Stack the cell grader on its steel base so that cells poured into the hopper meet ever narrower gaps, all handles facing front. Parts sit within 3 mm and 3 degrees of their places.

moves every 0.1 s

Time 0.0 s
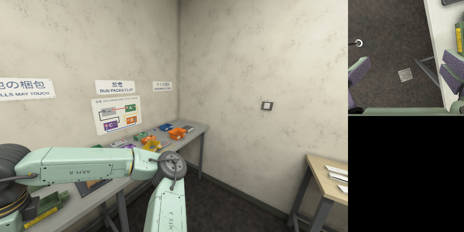C515 R400597296475597499444486582120e495567328 E468515

hold
E510506
E535522
E568544
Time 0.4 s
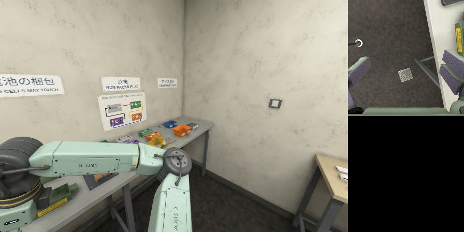C518 R405596303475597501450486586120e502565329 E472518

E598564
E614574
E612572
E590558
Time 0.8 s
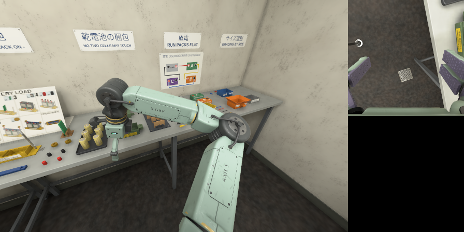C534 R449589338478597512493486599120e547559319 E498535

E556536
hold
hold
hold
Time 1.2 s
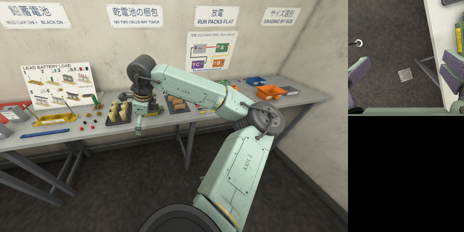C540 R465587345480597515507486599120e559557312 E506540

hold
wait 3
B502498500
B504495500
B507491500
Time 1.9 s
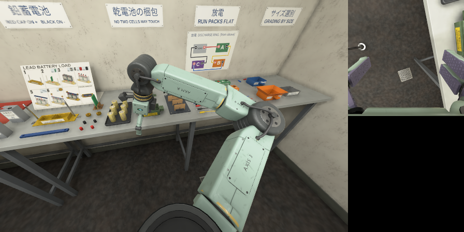C540 R465587345480597515507486599120e559557312 E506540

B510488500
B512484500
B515481500
B517478501
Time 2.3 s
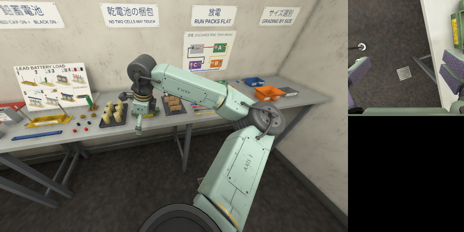C540 R465587345480597515507486599120e558557311 E506540

B520475501
B522472500
B524469500
B527467500
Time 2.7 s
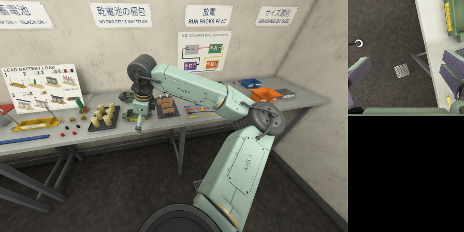C540 R465587345480597515507486599120e557557311 E506540

B529464501
B530463501
B531460501
B532459500
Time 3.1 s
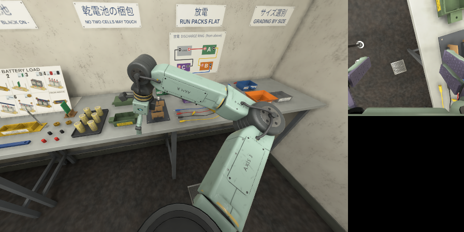C540 R465587345480597515507486599120e557557311 E506540

B534457500
B536455500
B537454501
B536455501
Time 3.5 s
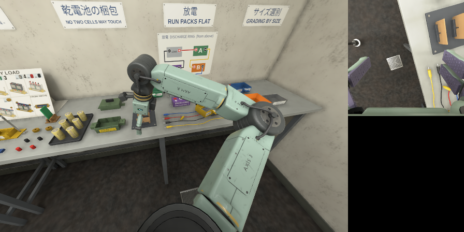C540 R465587345480597515507486599120e556557310 E506540

B536454501
B536455500
B537453500
B536454500
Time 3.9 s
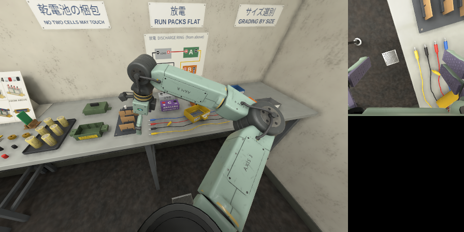C540 R465587345480597515507487599120e556557310 E506540

B536455501
B535456501
B534457501
B533458500
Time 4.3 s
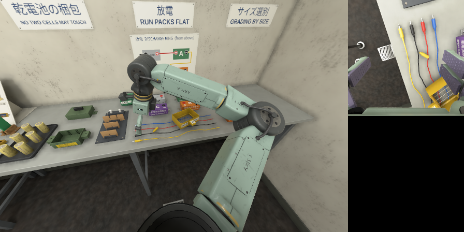C540 R465587345480597515507486599120e557557310 E506540

B531461500
B530463501
B528465501
B527466500
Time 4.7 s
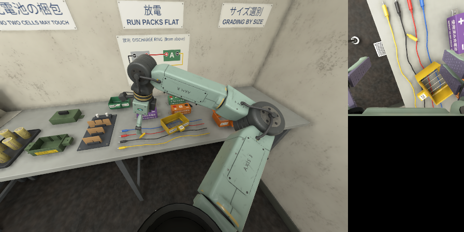C540 R465587345480597515507487599120e557557311 E506540

B524469500
B522472500
B520475501
B517479500
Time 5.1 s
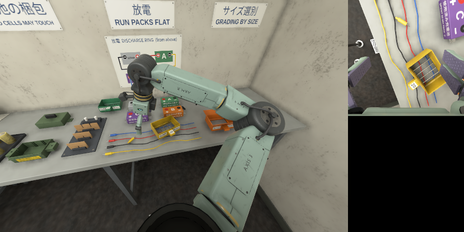C540 R465587345480597515507487599120e558557311 E506540

B515482500
B512485500
B510488501
B507491500
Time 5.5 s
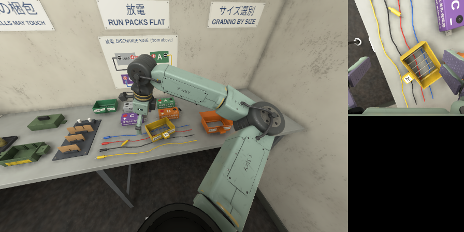C540 R465587345480597515507487599120e559557312 E506540

B504495500
hold
hold
R493500504500503501460
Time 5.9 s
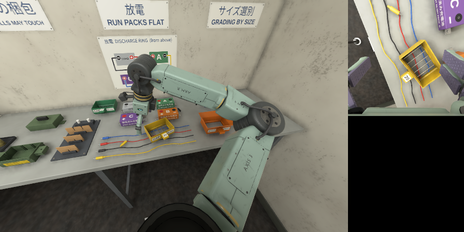C540 R465587345480597515507486599120e559557312 E506540

R487500508500506502460
R477501514500510503460
R468502519501513505460
R463503523501516506460
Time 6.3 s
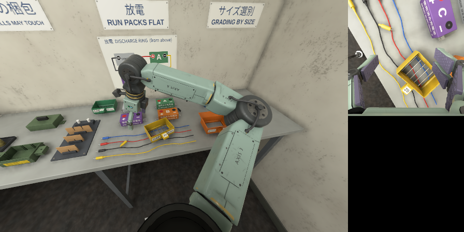C540 R454588351478596518523487596094e553554316 E506540

R462504524502517506460
R460505525503517506467
R460505524503517506500
R460506524503517507500
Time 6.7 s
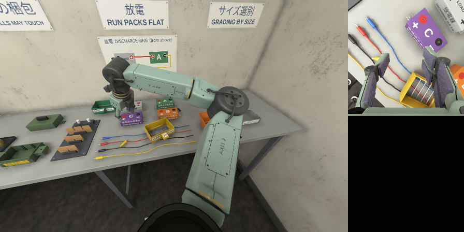C540 R437590362476593526548488587057e539551323 E506540

R461506524504517507500
R460506525504518506500
R460506525504518506500e462501513
R461507524504517506500
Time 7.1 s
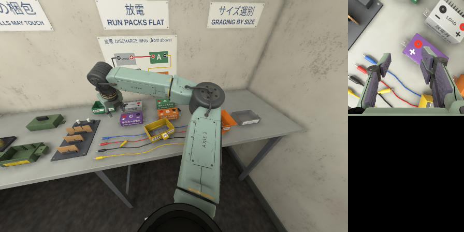C540 R420593372476590537569489571056e524550329 E506540

R461508525504517506500
R462507524504517506500
R460506524504517506500
R460507524504517506500
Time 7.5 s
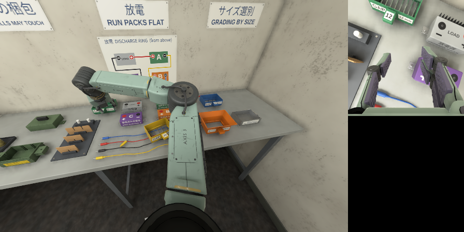C540 R404596382480586547585492552056e506551332 E506540

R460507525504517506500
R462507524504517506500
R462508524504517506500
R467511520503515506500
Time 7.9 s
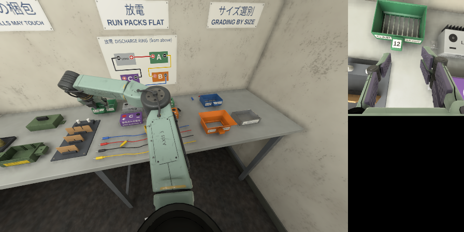C540 R388599392486583555596497529056e485555331 E506540

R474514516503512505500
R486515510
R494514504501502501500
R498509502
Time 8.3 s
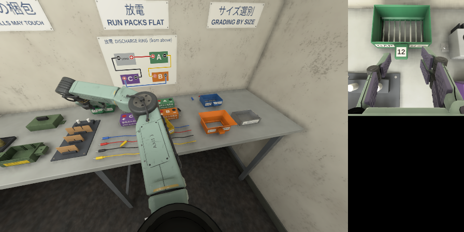C540 R382605396488581557598500521056e475559330 E506540

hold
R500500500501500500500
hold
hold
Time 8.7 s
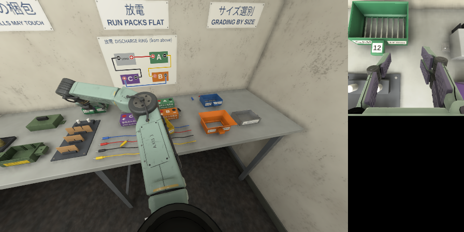C540 R382606396488581558598500521056e475559330 E506540

hold
hold
R493500499500500500494
R484501498501500500500
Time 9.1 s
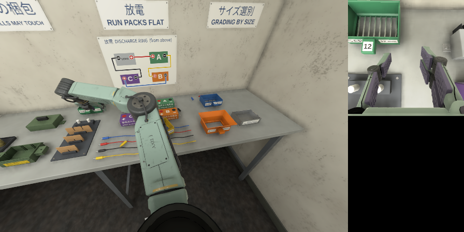C540 R380606395487581558598500521052e474560330 E506540

R472502497502500501500
R465503497503501501500
R466507496503501500500
R473512498503500500500
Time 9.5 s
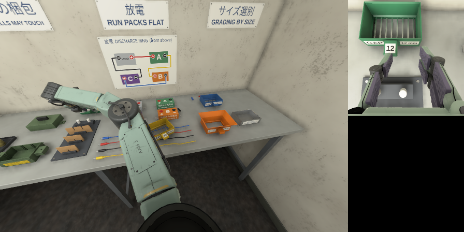C540 R367608394488579561598499520050e460563325 E506540

R486517504
R495521508
R498519509
R498514508
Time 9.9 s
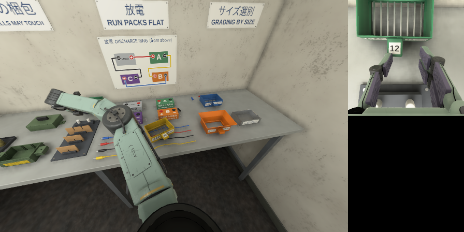C540 R364615397487578561598500521050e455568322 E506540

R499507505
hold
hold
R500500500
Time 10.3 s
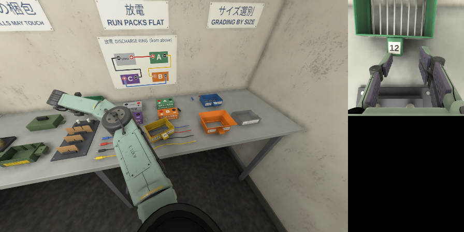C540 R364616398487578562598500521050e454569322 E506540

R500499499
R500496497
R501492494
R501489492
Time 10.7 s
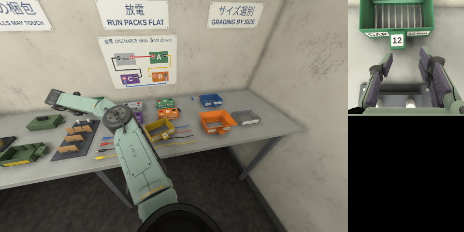C540 R364614396487578562598500521050e455568323 E506540

R502486492500500500506
R502483494
R501480497
R500482498
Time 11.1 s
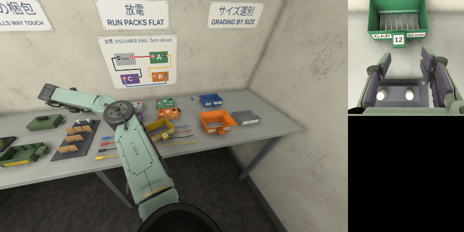C540 R365607394487578562598500521056e457563323 E506540

R500488499
R500494500
hold
hold
R501494501500498500500
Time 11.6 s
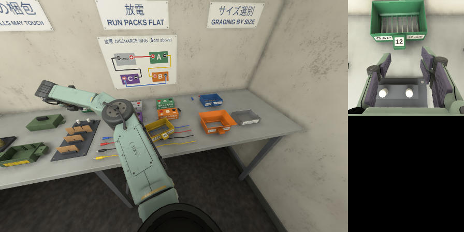C540 R365604394487578562598500521056e457562322 E506540

R503488502500497501500
R503485503500497501500
R502489502500497500500
R501494501
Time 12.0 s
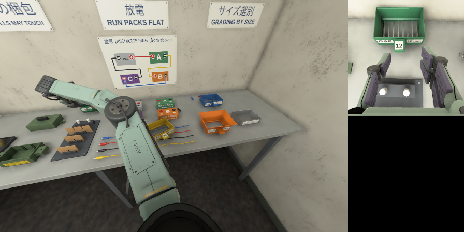C540 R366599395484578561597500525056e459560323 E506540

hold
hold
R500500500
hold
B504505500
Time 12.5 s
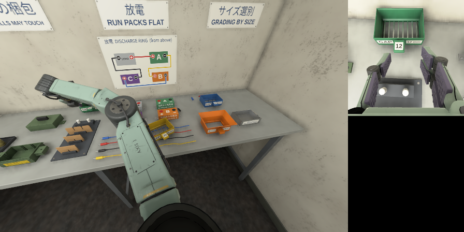C540 R366599395484578561597500526056e459559323 E506540

B509513500
B512518501
B510516501
hold
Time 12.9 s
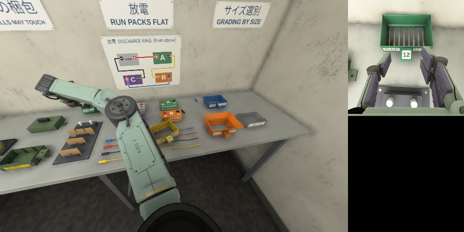C540 R366599395484578561597500526056e460559323 E506540

hold
hold
hold
hold
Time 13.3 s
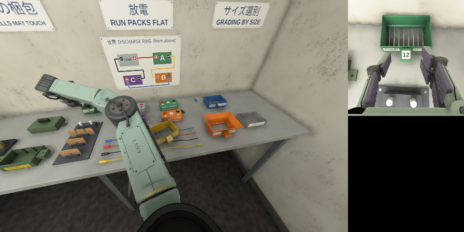C540 R366599395484578561597500526056e459559323 E506540

hold
R500501500500500500494
R500506501
R500514501
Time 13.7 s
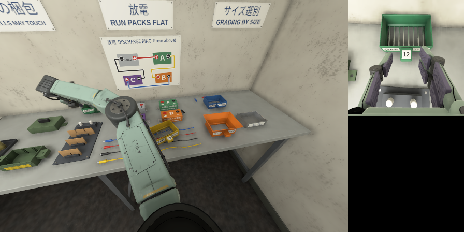C540 R366600395484578561597500526050e459560323 E506540

R500524502
R499531503
R499531506
R498525508
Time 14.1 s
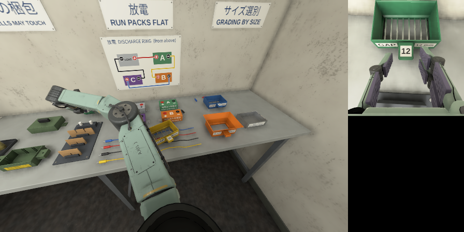C540 R366613397484578561597500525050e459565325 E506540

R498517508
R498510506
R499505504
hold
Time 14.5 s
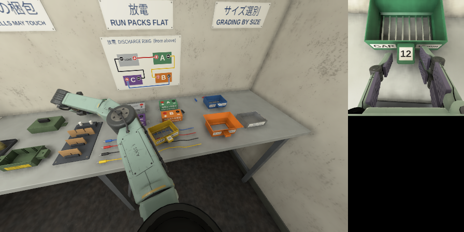C540 R365617399484578561597500525050e457569324 E506540

R500500500
hold
R500499500500500500468
hold
R500500500
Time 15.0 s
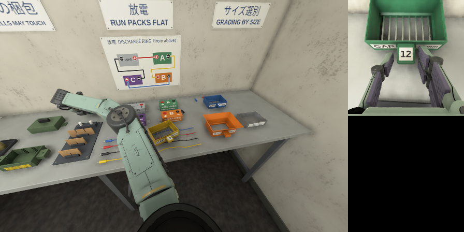C540 R365616399484578561597500526043e457569324 E506540

hold
hold
hold
hold
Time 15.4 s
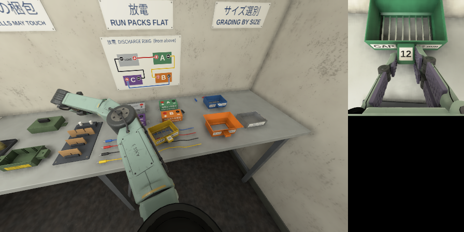C540 R365616399484578561597500526030e457569324 E506540

hold
hold
hold
R500494500
R500486500
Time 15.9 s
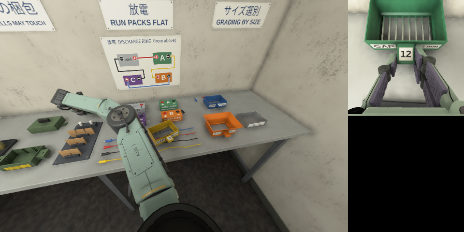C540 R365616399484578561597500526029e457568324 E506540

R500474500
R500466499
R500464500
R499468500
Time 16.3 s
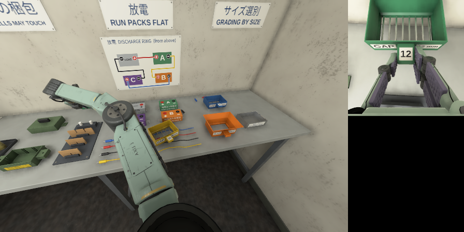C540 R365603399484578560597500526029e456563322 E506540

R500477500
R500486500
R500493501
hold
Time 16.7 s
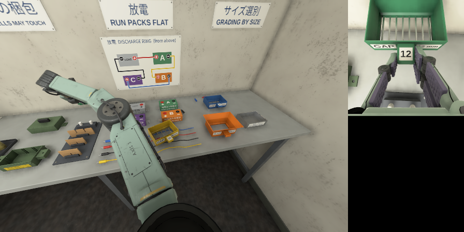C540 R365597399484578560597500526029e455560321 E506540

hold
R509499499
R521499497501500500500
R536498496
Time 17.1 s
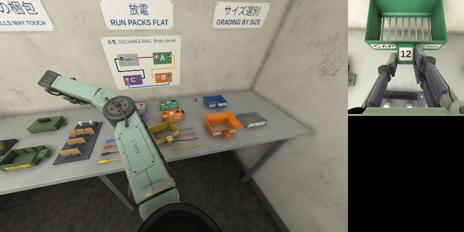C540 R369596398484577561597500526029e461559324 E506540

R548498495
R555499494
R557499493
R557499493
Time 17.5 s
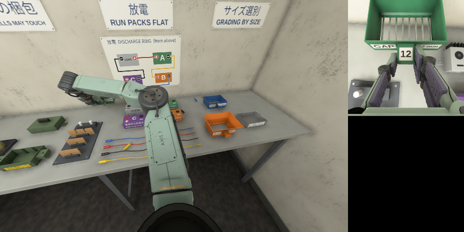C540 R391596396484577561597500526029e487554331 E506540

R557498493500501500500
R558498493
R557499493
R558498493
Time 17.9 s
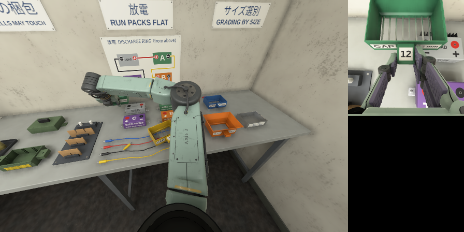C540 R414595393484577562597500525029e512550331 E506540

R558498493
R558498493
R558499493
R557499493500501500500
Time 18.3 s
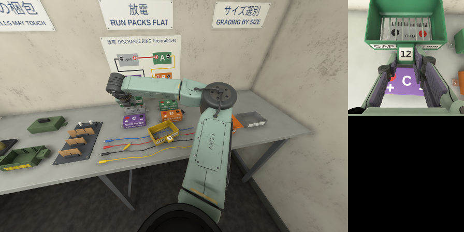C540 R439595390484577562597500525029e535549324 E506540

R557498493
R558498493
R558498493
R557499494500501499500
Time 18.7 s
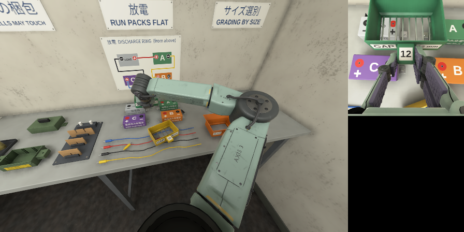C540 R463594387484577562597501525029e556550312 E506540

R557499494
R556498493500501500500
R557498493
R558499493
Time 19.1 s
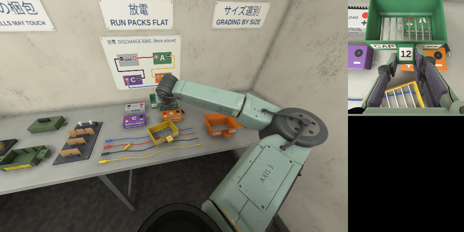C540 R487594384485577562597500523029e572554297 E506540

R558499493
R557499493
R556499493
R557499494
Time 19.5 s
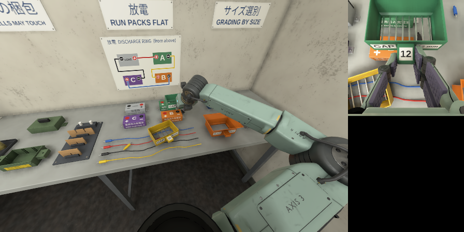C540 R512594381485577562597500524029e583560279 E506540

R556498494500501500500
R558499493
R556499493
R556499493
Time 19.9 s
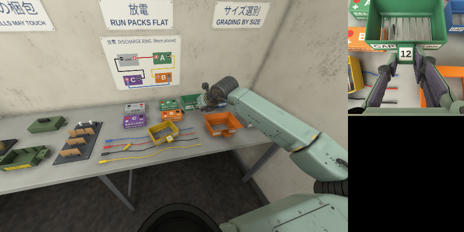C540 R536593379485577562597500523029e589566265 E506540

R557499493501501500500
R557499493
R556499493
R556500493500501499500
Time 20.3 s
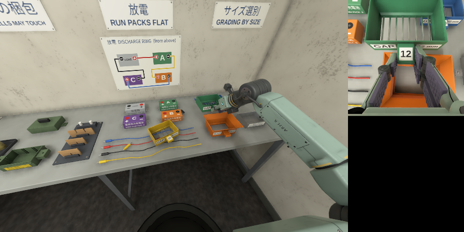C540 R560593376485577562597501523029e591571254 E506540

R558500493
R557499493
R557499493
R556499493501501500500
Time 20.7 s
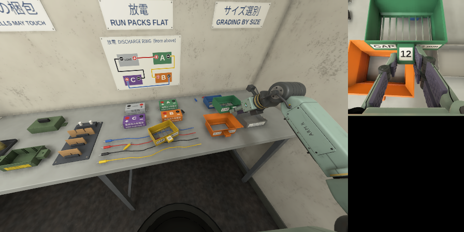C540 R585593373486577562597500522029e592575250 E506540

R556499493
R557499492
R555499493
R554499494
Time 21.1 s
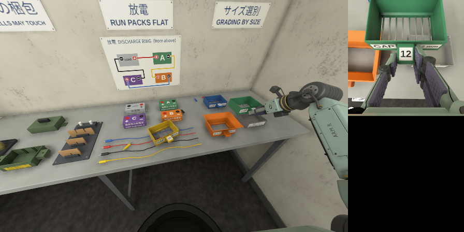C540 R609593370486577562598501522029e592576251 E506540

R547500495500501499500
R535500496
R521499498
R510498499501501500500
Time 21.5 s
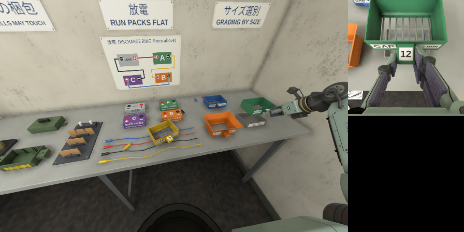C540 R624593368486577562598500521029e591575255 E506540

hold
hold
hold
R499507500
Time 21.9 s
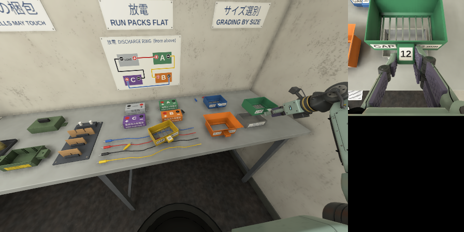C540 R625593368487577562598500521029e591575255 E506540

R499515501
R499524501
R499527501
R499524500
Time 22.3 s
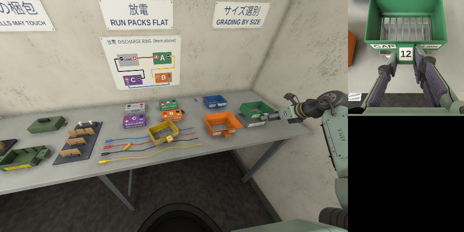C540 R625602369487577562598500521029e592580254 E506540

R500517500
R500512499
R500508500
R500504500
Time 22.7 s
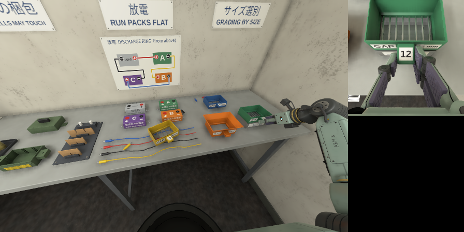C540 R625608368486577563598500521029e592583253 E506540

hold
hold
hold
hold
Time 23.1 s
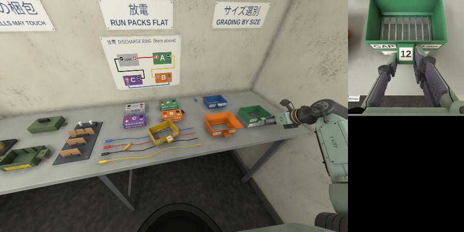C540 R625608368486577562598500521029e592584253 E506540

R500500501500500499519
hold
R500501500500500500500
hold
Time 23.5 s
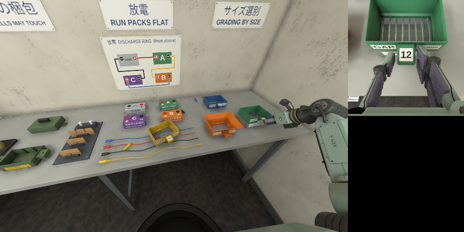C540 R625608369487577562598500521046e592583253 E506540

hold
hold
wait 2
R501493495
R501486489500500500508
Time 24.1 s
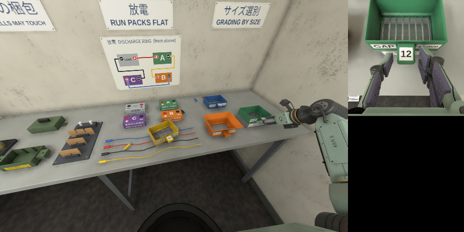C540 R625608368487577562598500521049e592583252 E506540

R499478482
R493476478499499500500
R478481481498498500500
R464490486497497500500
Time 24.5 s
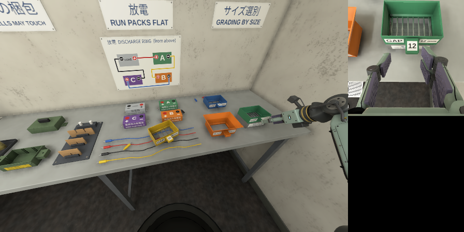C540 R621599360487578561598500522057e592579245 E506540

R454497490497496499500
R450500491497495499500
R446501492497495500500
R445501492497495500500
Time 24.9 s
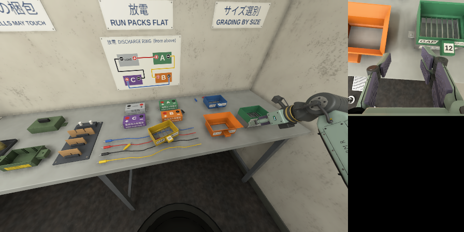C540 R600598356484580557596499527057e592579237 E506540

R446501492496495500500
R446501492496495500500
R446501492497496500500
R446501492497496499500
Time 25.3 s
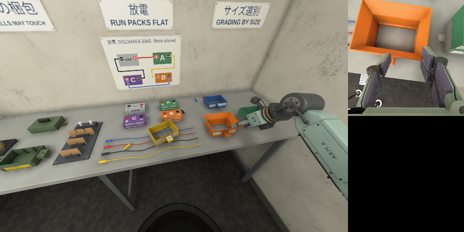C540 R577598352482583553594499533057e591576234 E506540

R447500492497495499500
R446500492497495500500
R446501492497495500500
R447501492497495499500
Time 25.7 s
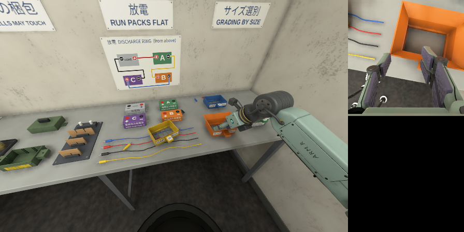C540 R555598348480586548592499539057e591572236 E506540

R447500492497495499500
R448501492497496499500
R450502493497496499500
R452504493497496500500
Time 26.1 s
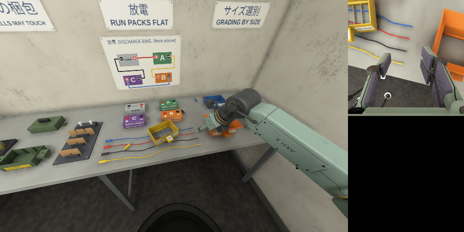C540 R533599345480588543590499545057e591565244 E506540

R454505493497496500500
R456506493497496499500
R457506493498496499500
R459507494498496499500
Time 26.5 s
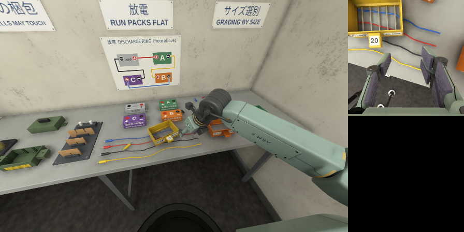C540 R513601342479590538587499549057e589559255 E506540

R463508494498497500500
R466508495498497500500
R473506496
R483503497499498500500
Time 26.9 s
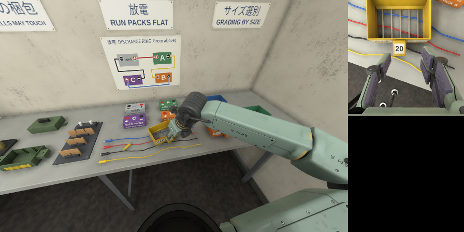C540 R499604340479591535585500553057e586554266 E506540

R492501498
R497501500500500500500
hold
R501500500
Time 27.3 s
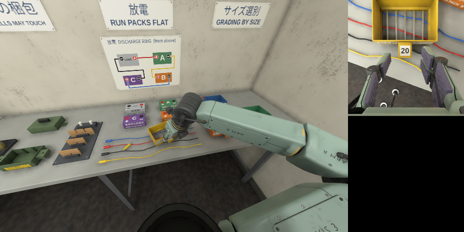C540 R497605339478591535585500553057e585553268 E506540

R501501500500500500492
R500506500
R499513500
R497520502500499500500
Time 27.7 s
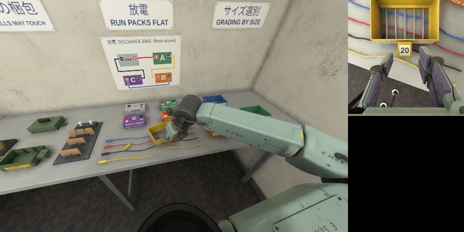C540 R497608339479591535585500553049e586554268 E506540

R496522504
R497518504
R497513503
R499506502
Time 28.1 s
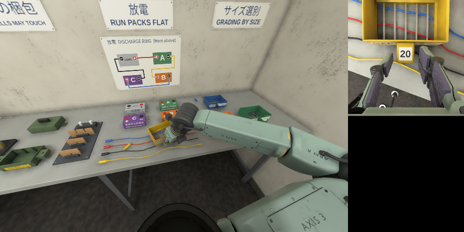C540 R495615341478591534584500554049e585556272 E506540

hold
hold
hold
R500500500500500500470
hold
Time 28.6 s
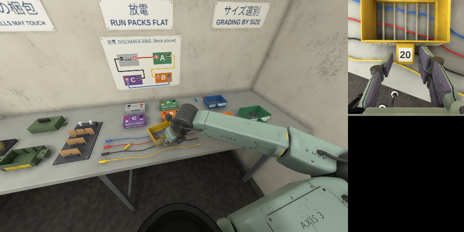C540 R495616341478591534584500554048e585557272 E506540

hold
hold
hold
hold
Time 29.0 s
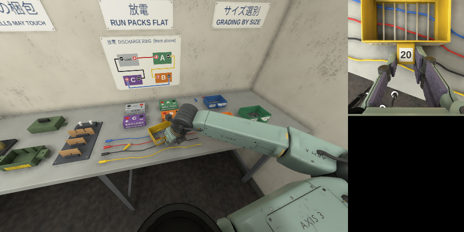C540 R495616341478591534584500554030e585557272 E506540

hold
hold
hold
hold
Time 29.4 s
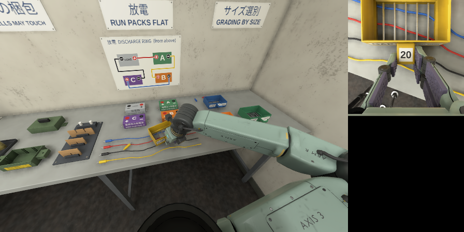C540 R495616341478591534584500554029e585557272 E506540

R500494500
R500486500
R500475500
R500467500
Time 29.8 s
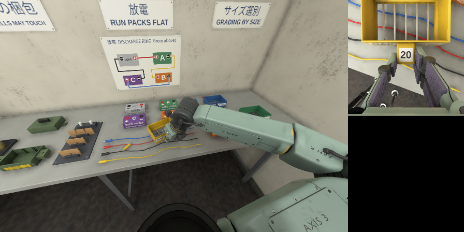C540 R495609341478591534584500554029e585554271 E506540

R500464500e498492498
R500468500e498493499
R499478500
R499486500
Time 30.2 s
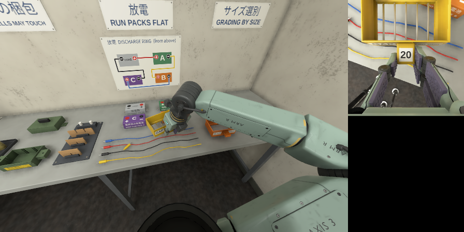C540 R495597341478592534584500554029e584551271 E506540

R500493500
hold
hold
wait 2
R509499502501501500500
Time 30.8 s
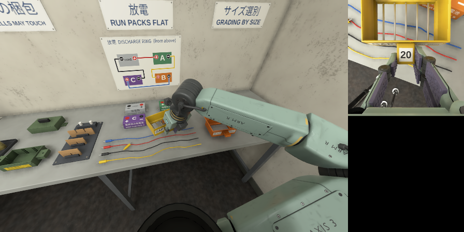C540 R495596341478591534584500554029e584550270 E506540

R520498504501502500500
R535497507500503501500
R547497510500504501500
R553497512500504500500
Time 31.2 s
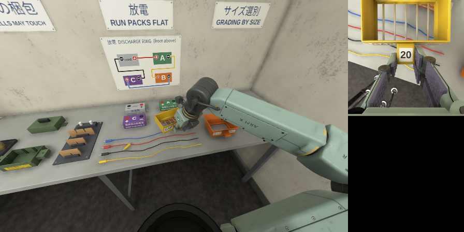C540 R509595344479591535586500551029e587555262 E506540

R556496511501505499500
R555496511501505499500
R557496511500505499500
R556496512500505500500
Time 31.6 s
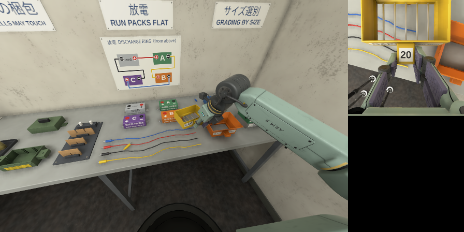C540 R533593349482591536589500545029e590560252 E506540

R556496512501505500500
R555496512501505499500
R557496512501505499500
R555496512501505500500
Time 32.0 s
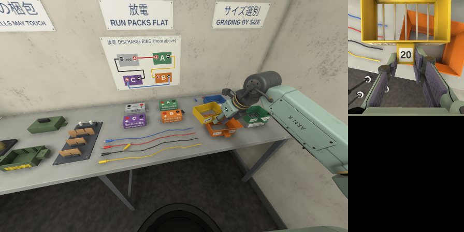C540 R557592354484591538592500539029e591563248 E506540

R555496511500505500500
R555495511500504499500
R555495512501504499500
R556495512501505499500
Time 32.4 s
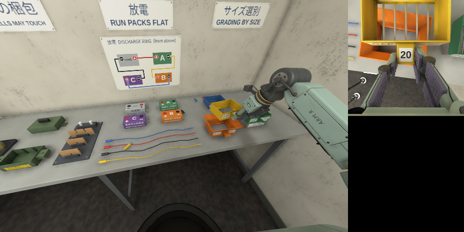C540 R580590359486591539594500533029e591564250 E506540

R556496512501505499500
R556496513501505499500
R555495512501505499500
R554495512501505499500
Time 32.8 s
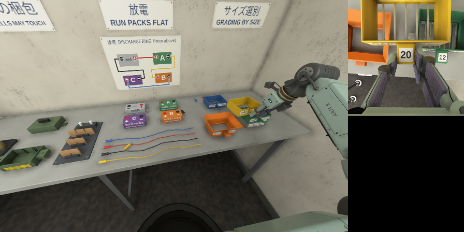C540 R604589364489591540596500526029e590563257 E506540

R552496512501505499500
R544502511501504499500
R531507508501503499500
R516513505
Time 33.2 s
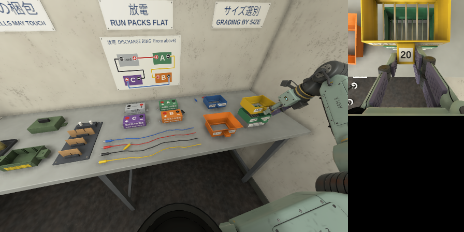C540 R623590368492591540598500521029e588563267 E506540

R505517502
R500516501
R499511501500500500500
R499506500
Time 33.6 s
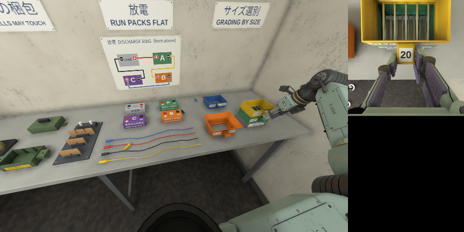C540 R625597368492591541598499520029e589566267 E506540

hold
hold
hold
R500500501500500500519
hold
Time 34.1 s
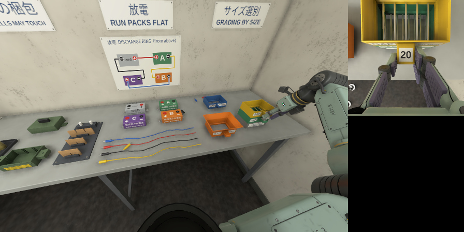C540 R625597368492591540598499520029e589566267 E506540

hold
hold
hold
hold
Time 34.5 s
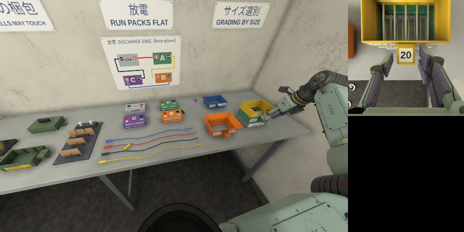C540 R625597368492591540598499520048e589566267 E506540

hold
hold
R500492496
R500483493500500500508
R499472491
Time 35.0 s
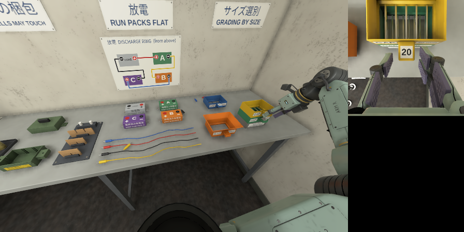C540 R624593367492591541598499520052e589565266 E506540

R496468494501500500500
R487470506502500500500
R478477520503500501500
R471486532504500501500
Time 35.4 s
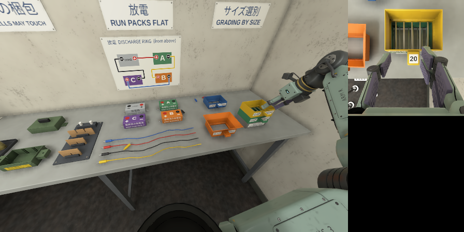C540 R618581371492590544598499520056e587559267 E506540

R466492538504500501500
R464496540504500501500
R463498541505500501500
R463500541506500501500
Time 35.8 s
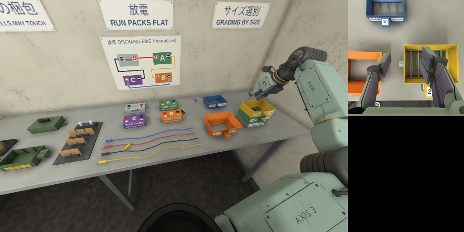C540 R602579388490586549598499520056e584558276 E506540

R464502540505499501500
R466510537505500502500
R468520535505500502500
R473533531504500501500
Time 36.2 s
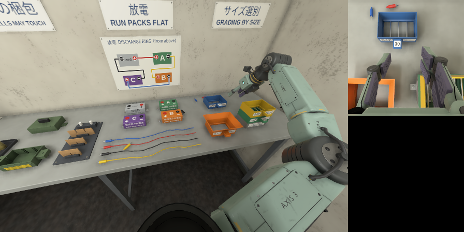C540 R588585404488583555598500521056e582562285 E506540

R477540526503500500500
R483542519503500500500
R488538513
R493530507501500501500
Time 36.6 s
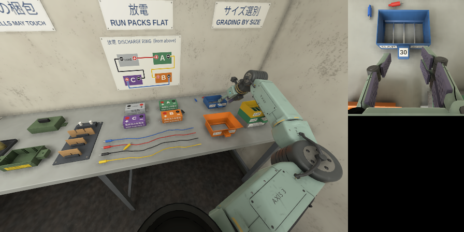C540 R581602411488581557598500521056e581571288 E506540

R497520503
R500509500
hold
hold
hold
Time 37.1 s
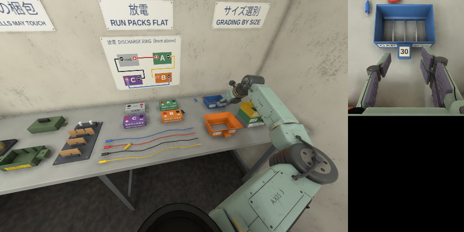C540 R581606412488581557598500521056e582574288 E506540

R499506500500500500492
R498514501
R497521504500499500500
R497522507
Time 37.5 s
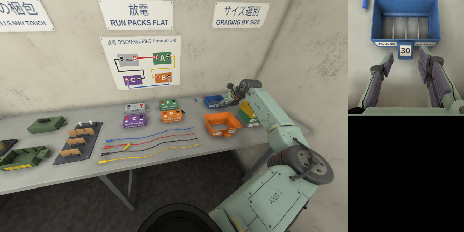C540 R580612413487581557598500521048e582576288 E506540

R498518508
R498512507
R499506504
hold
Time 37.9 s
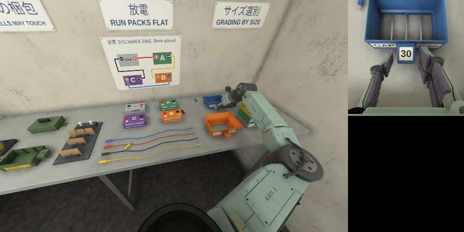C540 R579616415487581557598500521048e580579290 E506540

hold
hold
R500500500500500500470
hold
hold
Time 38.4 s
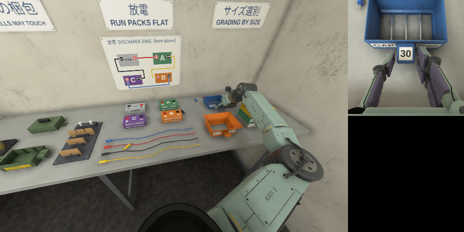C540 R579616415487581557598500521038e580579290 E506540

hold
hold
hold
hold
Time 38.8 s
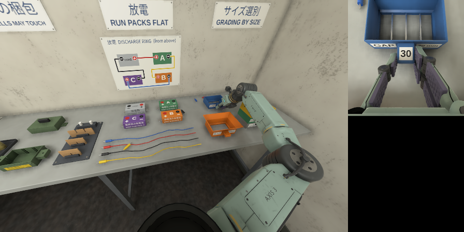C540 R579616415487581557598500521029e580579290 E506540

hold
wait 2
R500494500
R500486500
R500474500
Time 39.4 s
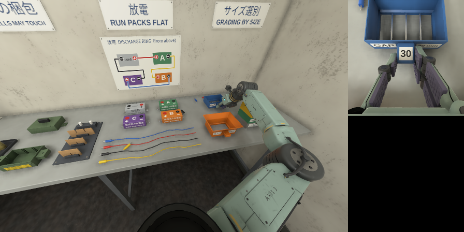C540 R579614415487581557598500521029e580577291 E506540

R499466500
R499464500
R500469500501500500500
R500477500
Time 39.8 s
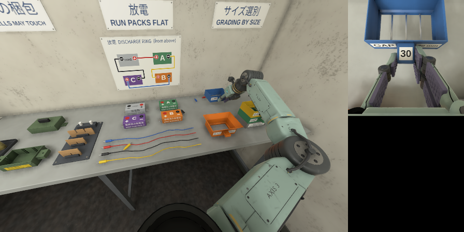C540 R579600415487581557598500521029e579570292 E506540

R500486500
R500494500
hold
R500499500
hold
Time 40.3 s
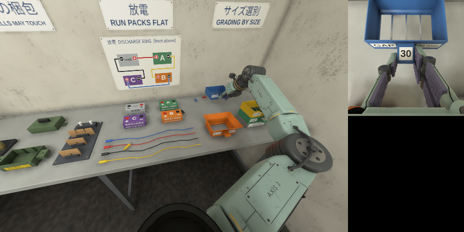C540 R579596415487581558598500521029e579568292 E506540

R501499499
R506496494
R513491487
R521484478
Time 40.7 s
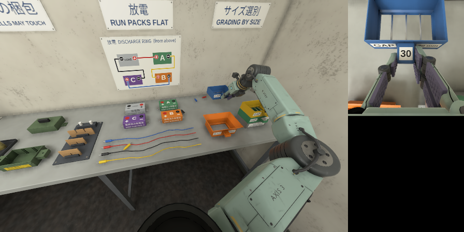C540 R583594411487581558598500521029e580568290 E506540

R528479470
R533476464
R534475464
R535477463
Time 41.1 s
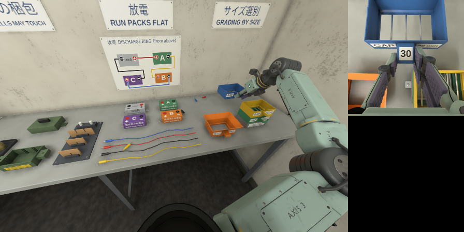C540 R597584397487581558598500521029e584565279 E506540

R536479463
R537483461
R538487461
R537493461500501500500
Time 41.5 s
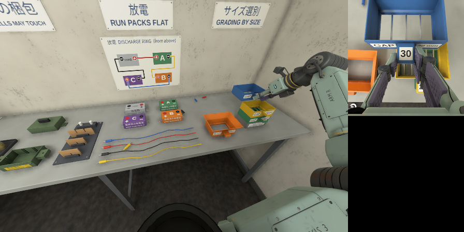C540 R613577380487581558598500521029e587562269 E506540

R537498462
R530505469
R522511478
R511516489
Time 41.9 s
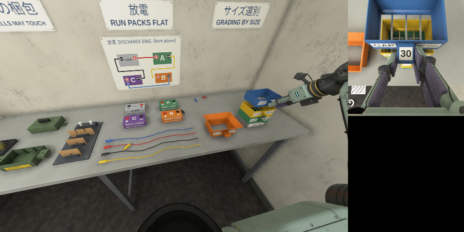C540 R624580368488581558598500521029e589564261 E506540

R503518497
R500516500
R500512500
hold
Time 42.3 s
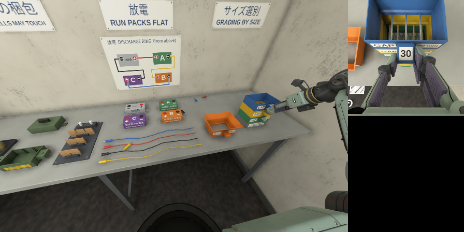C540 R625586368488581558598500521029e590568259 E506540

R499502500
hold
hold
R500500500500500500519
hold
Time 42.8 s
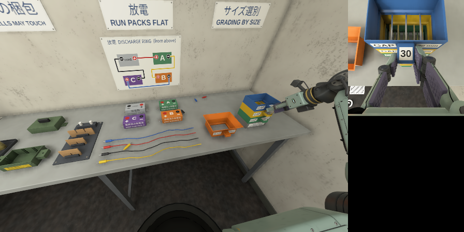C540 R624586368488581558598500521030e590568259 E506540

hold
hold
hold
hold
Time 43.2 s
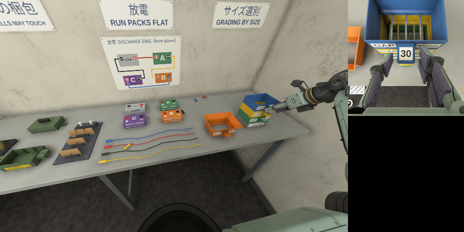C540 R624586368488581558598500521048e590568259 E506540

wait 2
R501494496
R502487490500500500508
R500480483
R495478479
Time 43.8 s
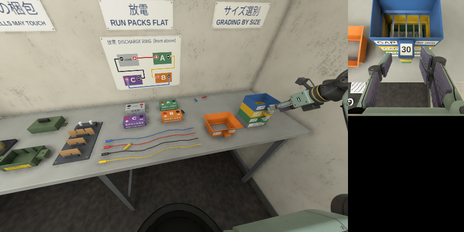C540 R625582364488581558598500521056e591566256 E506540

R484486480
R473498482499500500500
R462509483e502511469
R456513484499500500500e501513470
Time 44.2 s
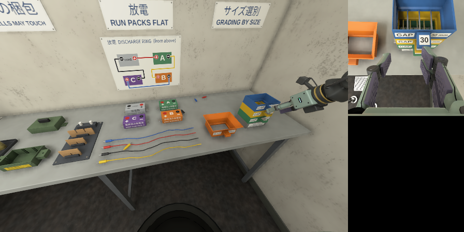C540 R614579356488581557598500520056e591567244 E506540

R453516484499501500500
R453516484
R452516484499500501500
R453516485498500501500
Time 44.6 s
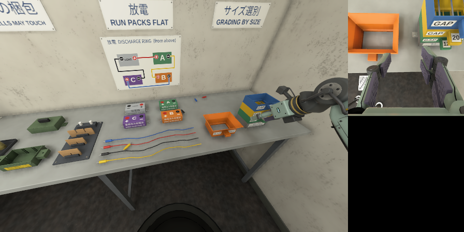C540 R595586349490582557598499519056e591571232 E506540

R452517485
R454517485499500500500
R461519487
R470520490499500501500
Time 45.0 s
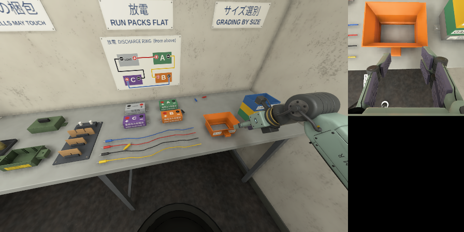C540 R576593343491582556598499518056e589573224 E506540

R483519494
R493515497
R498508500
hold
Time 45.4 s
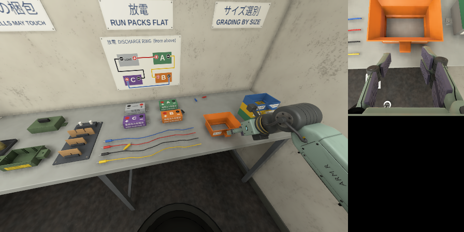C540 R571599341490583555598500518056e589576222 E506540

R500500500
hold
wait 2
R500506502500500500492
R499514504
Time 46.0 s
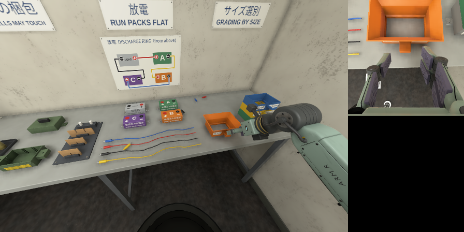C540 R572600341490583555598500518056e589576222 E506540

R497524508
R497529512
R497529514500499500500
R498523513
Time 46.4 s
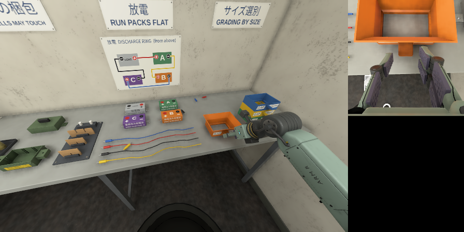C540 R570611346489583555598500519048e590581225 E506540

R498516510
R499510507
R499506503
hold
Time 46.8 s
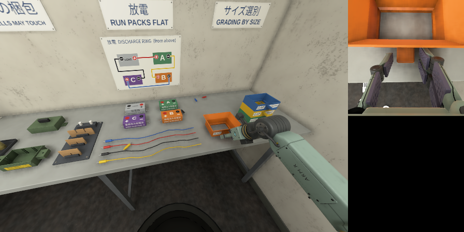C540 R570616349489583555598500519048e590584228 E506540

hold
hold
R500499500500500500470
hold
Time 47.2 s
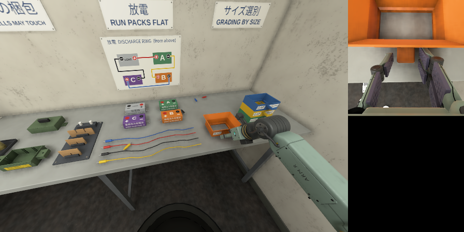C540 R570616349489583555598500519045e590584228 E506540

R500500500
hold
hold
hold
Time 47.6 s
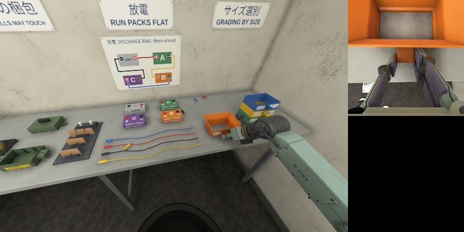C540 R570616349489583555598500519030e590584228 E506540

hold
hold
hold
hold
R500494500
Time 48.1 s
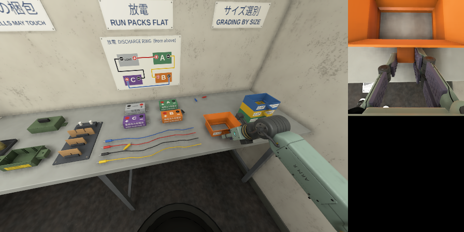C540 R570616349489583555598500519029e590584228 E506540

R500486500
R500475500
R500467500
R500464500
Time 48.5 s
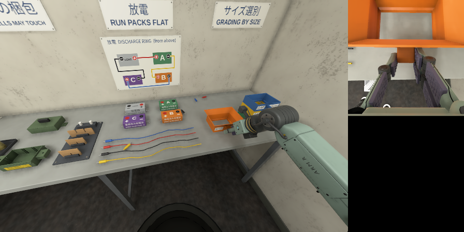C540 R570605349489583555598500519029e590578229 E506540

R500468500
R500477500
R500485500
R500493501
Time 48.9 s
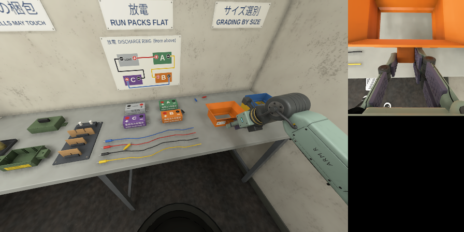C540 R570596349489583555598500519029e590573230 E506540

hold
R500500500
hold
hold
hold
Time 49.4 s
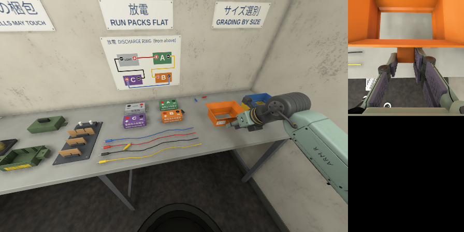C540 R570596349489583555598500519029e590573231 E506540

R504492501
R509484503
R516472506
R521465507
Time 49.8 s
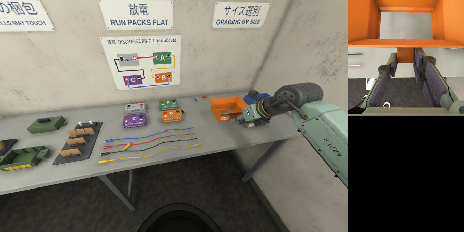C540 R575588351489583555598500519029e591570233 E506540

R525458508
R527456509501500499500
R530458510
R533461511
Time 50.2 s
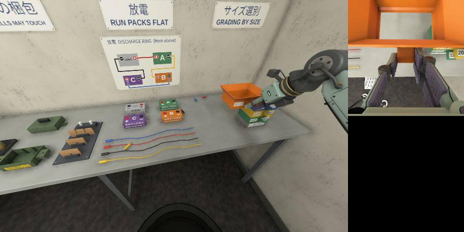C540 R587570355489583555598500520029e590561240 E506540

R538470513501500500500
R544479515
R548491516501500499500
R550500517501500499500
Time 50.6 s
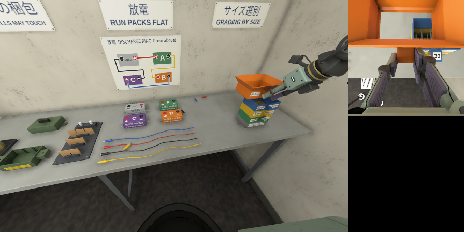C540 R605562361488583555598500520029e589556251 E506540

R550506516
R548510516501500499500
R536514512
R525519508
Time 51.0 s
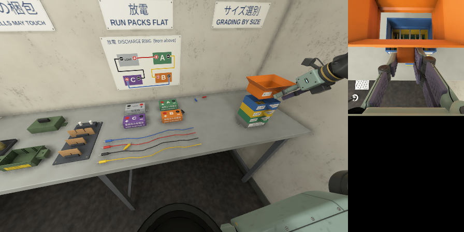C540 R623567367488583555598500521029e587556264 E506540

R513520504
R504518502
R500514500
R500511500
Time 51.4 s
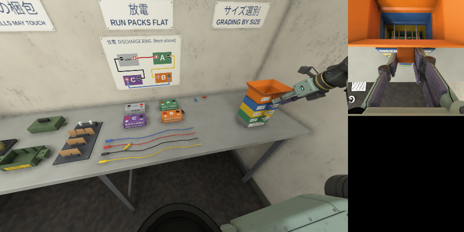C540 R625574368489582556598499521029e588560264 E506540

R500506499
hold
R500500500
hold
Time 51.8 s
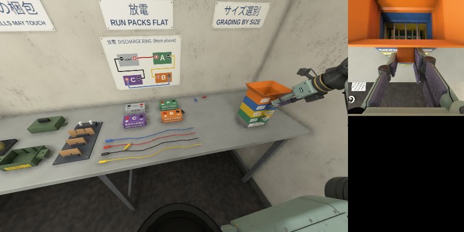C540 R625575368489582555598499521029e589561263 E506540

hold
hold
R500500500500500500519
hold
hold
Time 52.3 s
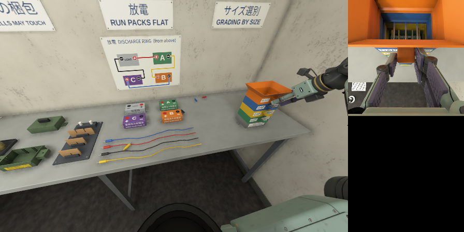C540 R625575368489583555598499521037e588561263 E506540

hold
hold
hold
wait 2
R501493495500500500518
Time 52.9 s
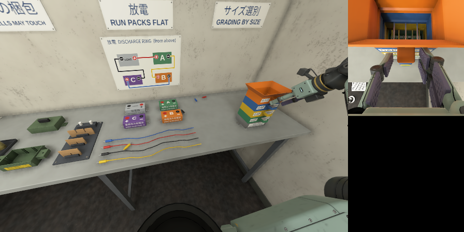C540 R625575368489582555598499521048e588561263 E506540

R502484489500500500532
R504474478
R506468470
R506468467
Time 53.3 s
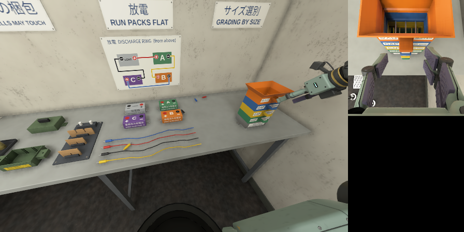C540 R626565360489582556598499521072e588556259 E506540

R506470468
R505479477
R503487486
R501495494
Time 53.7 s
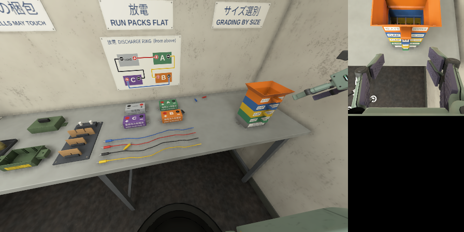C540 R628556349489582556598499521080e587552254 E506540

hold
hold
R500500500
hold
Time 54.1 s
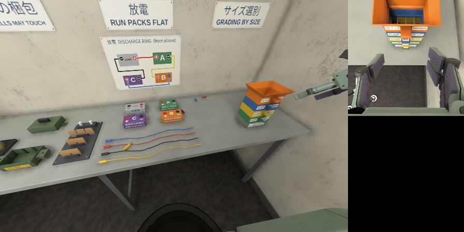C540 R628555349489582555598499521080e587551254 E506540

hold
hold
hold
hold
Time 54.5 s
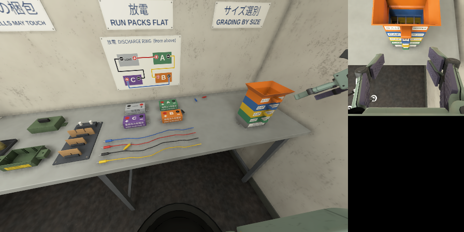C540 R628555349489582555598499521080e587551254 E506540

done
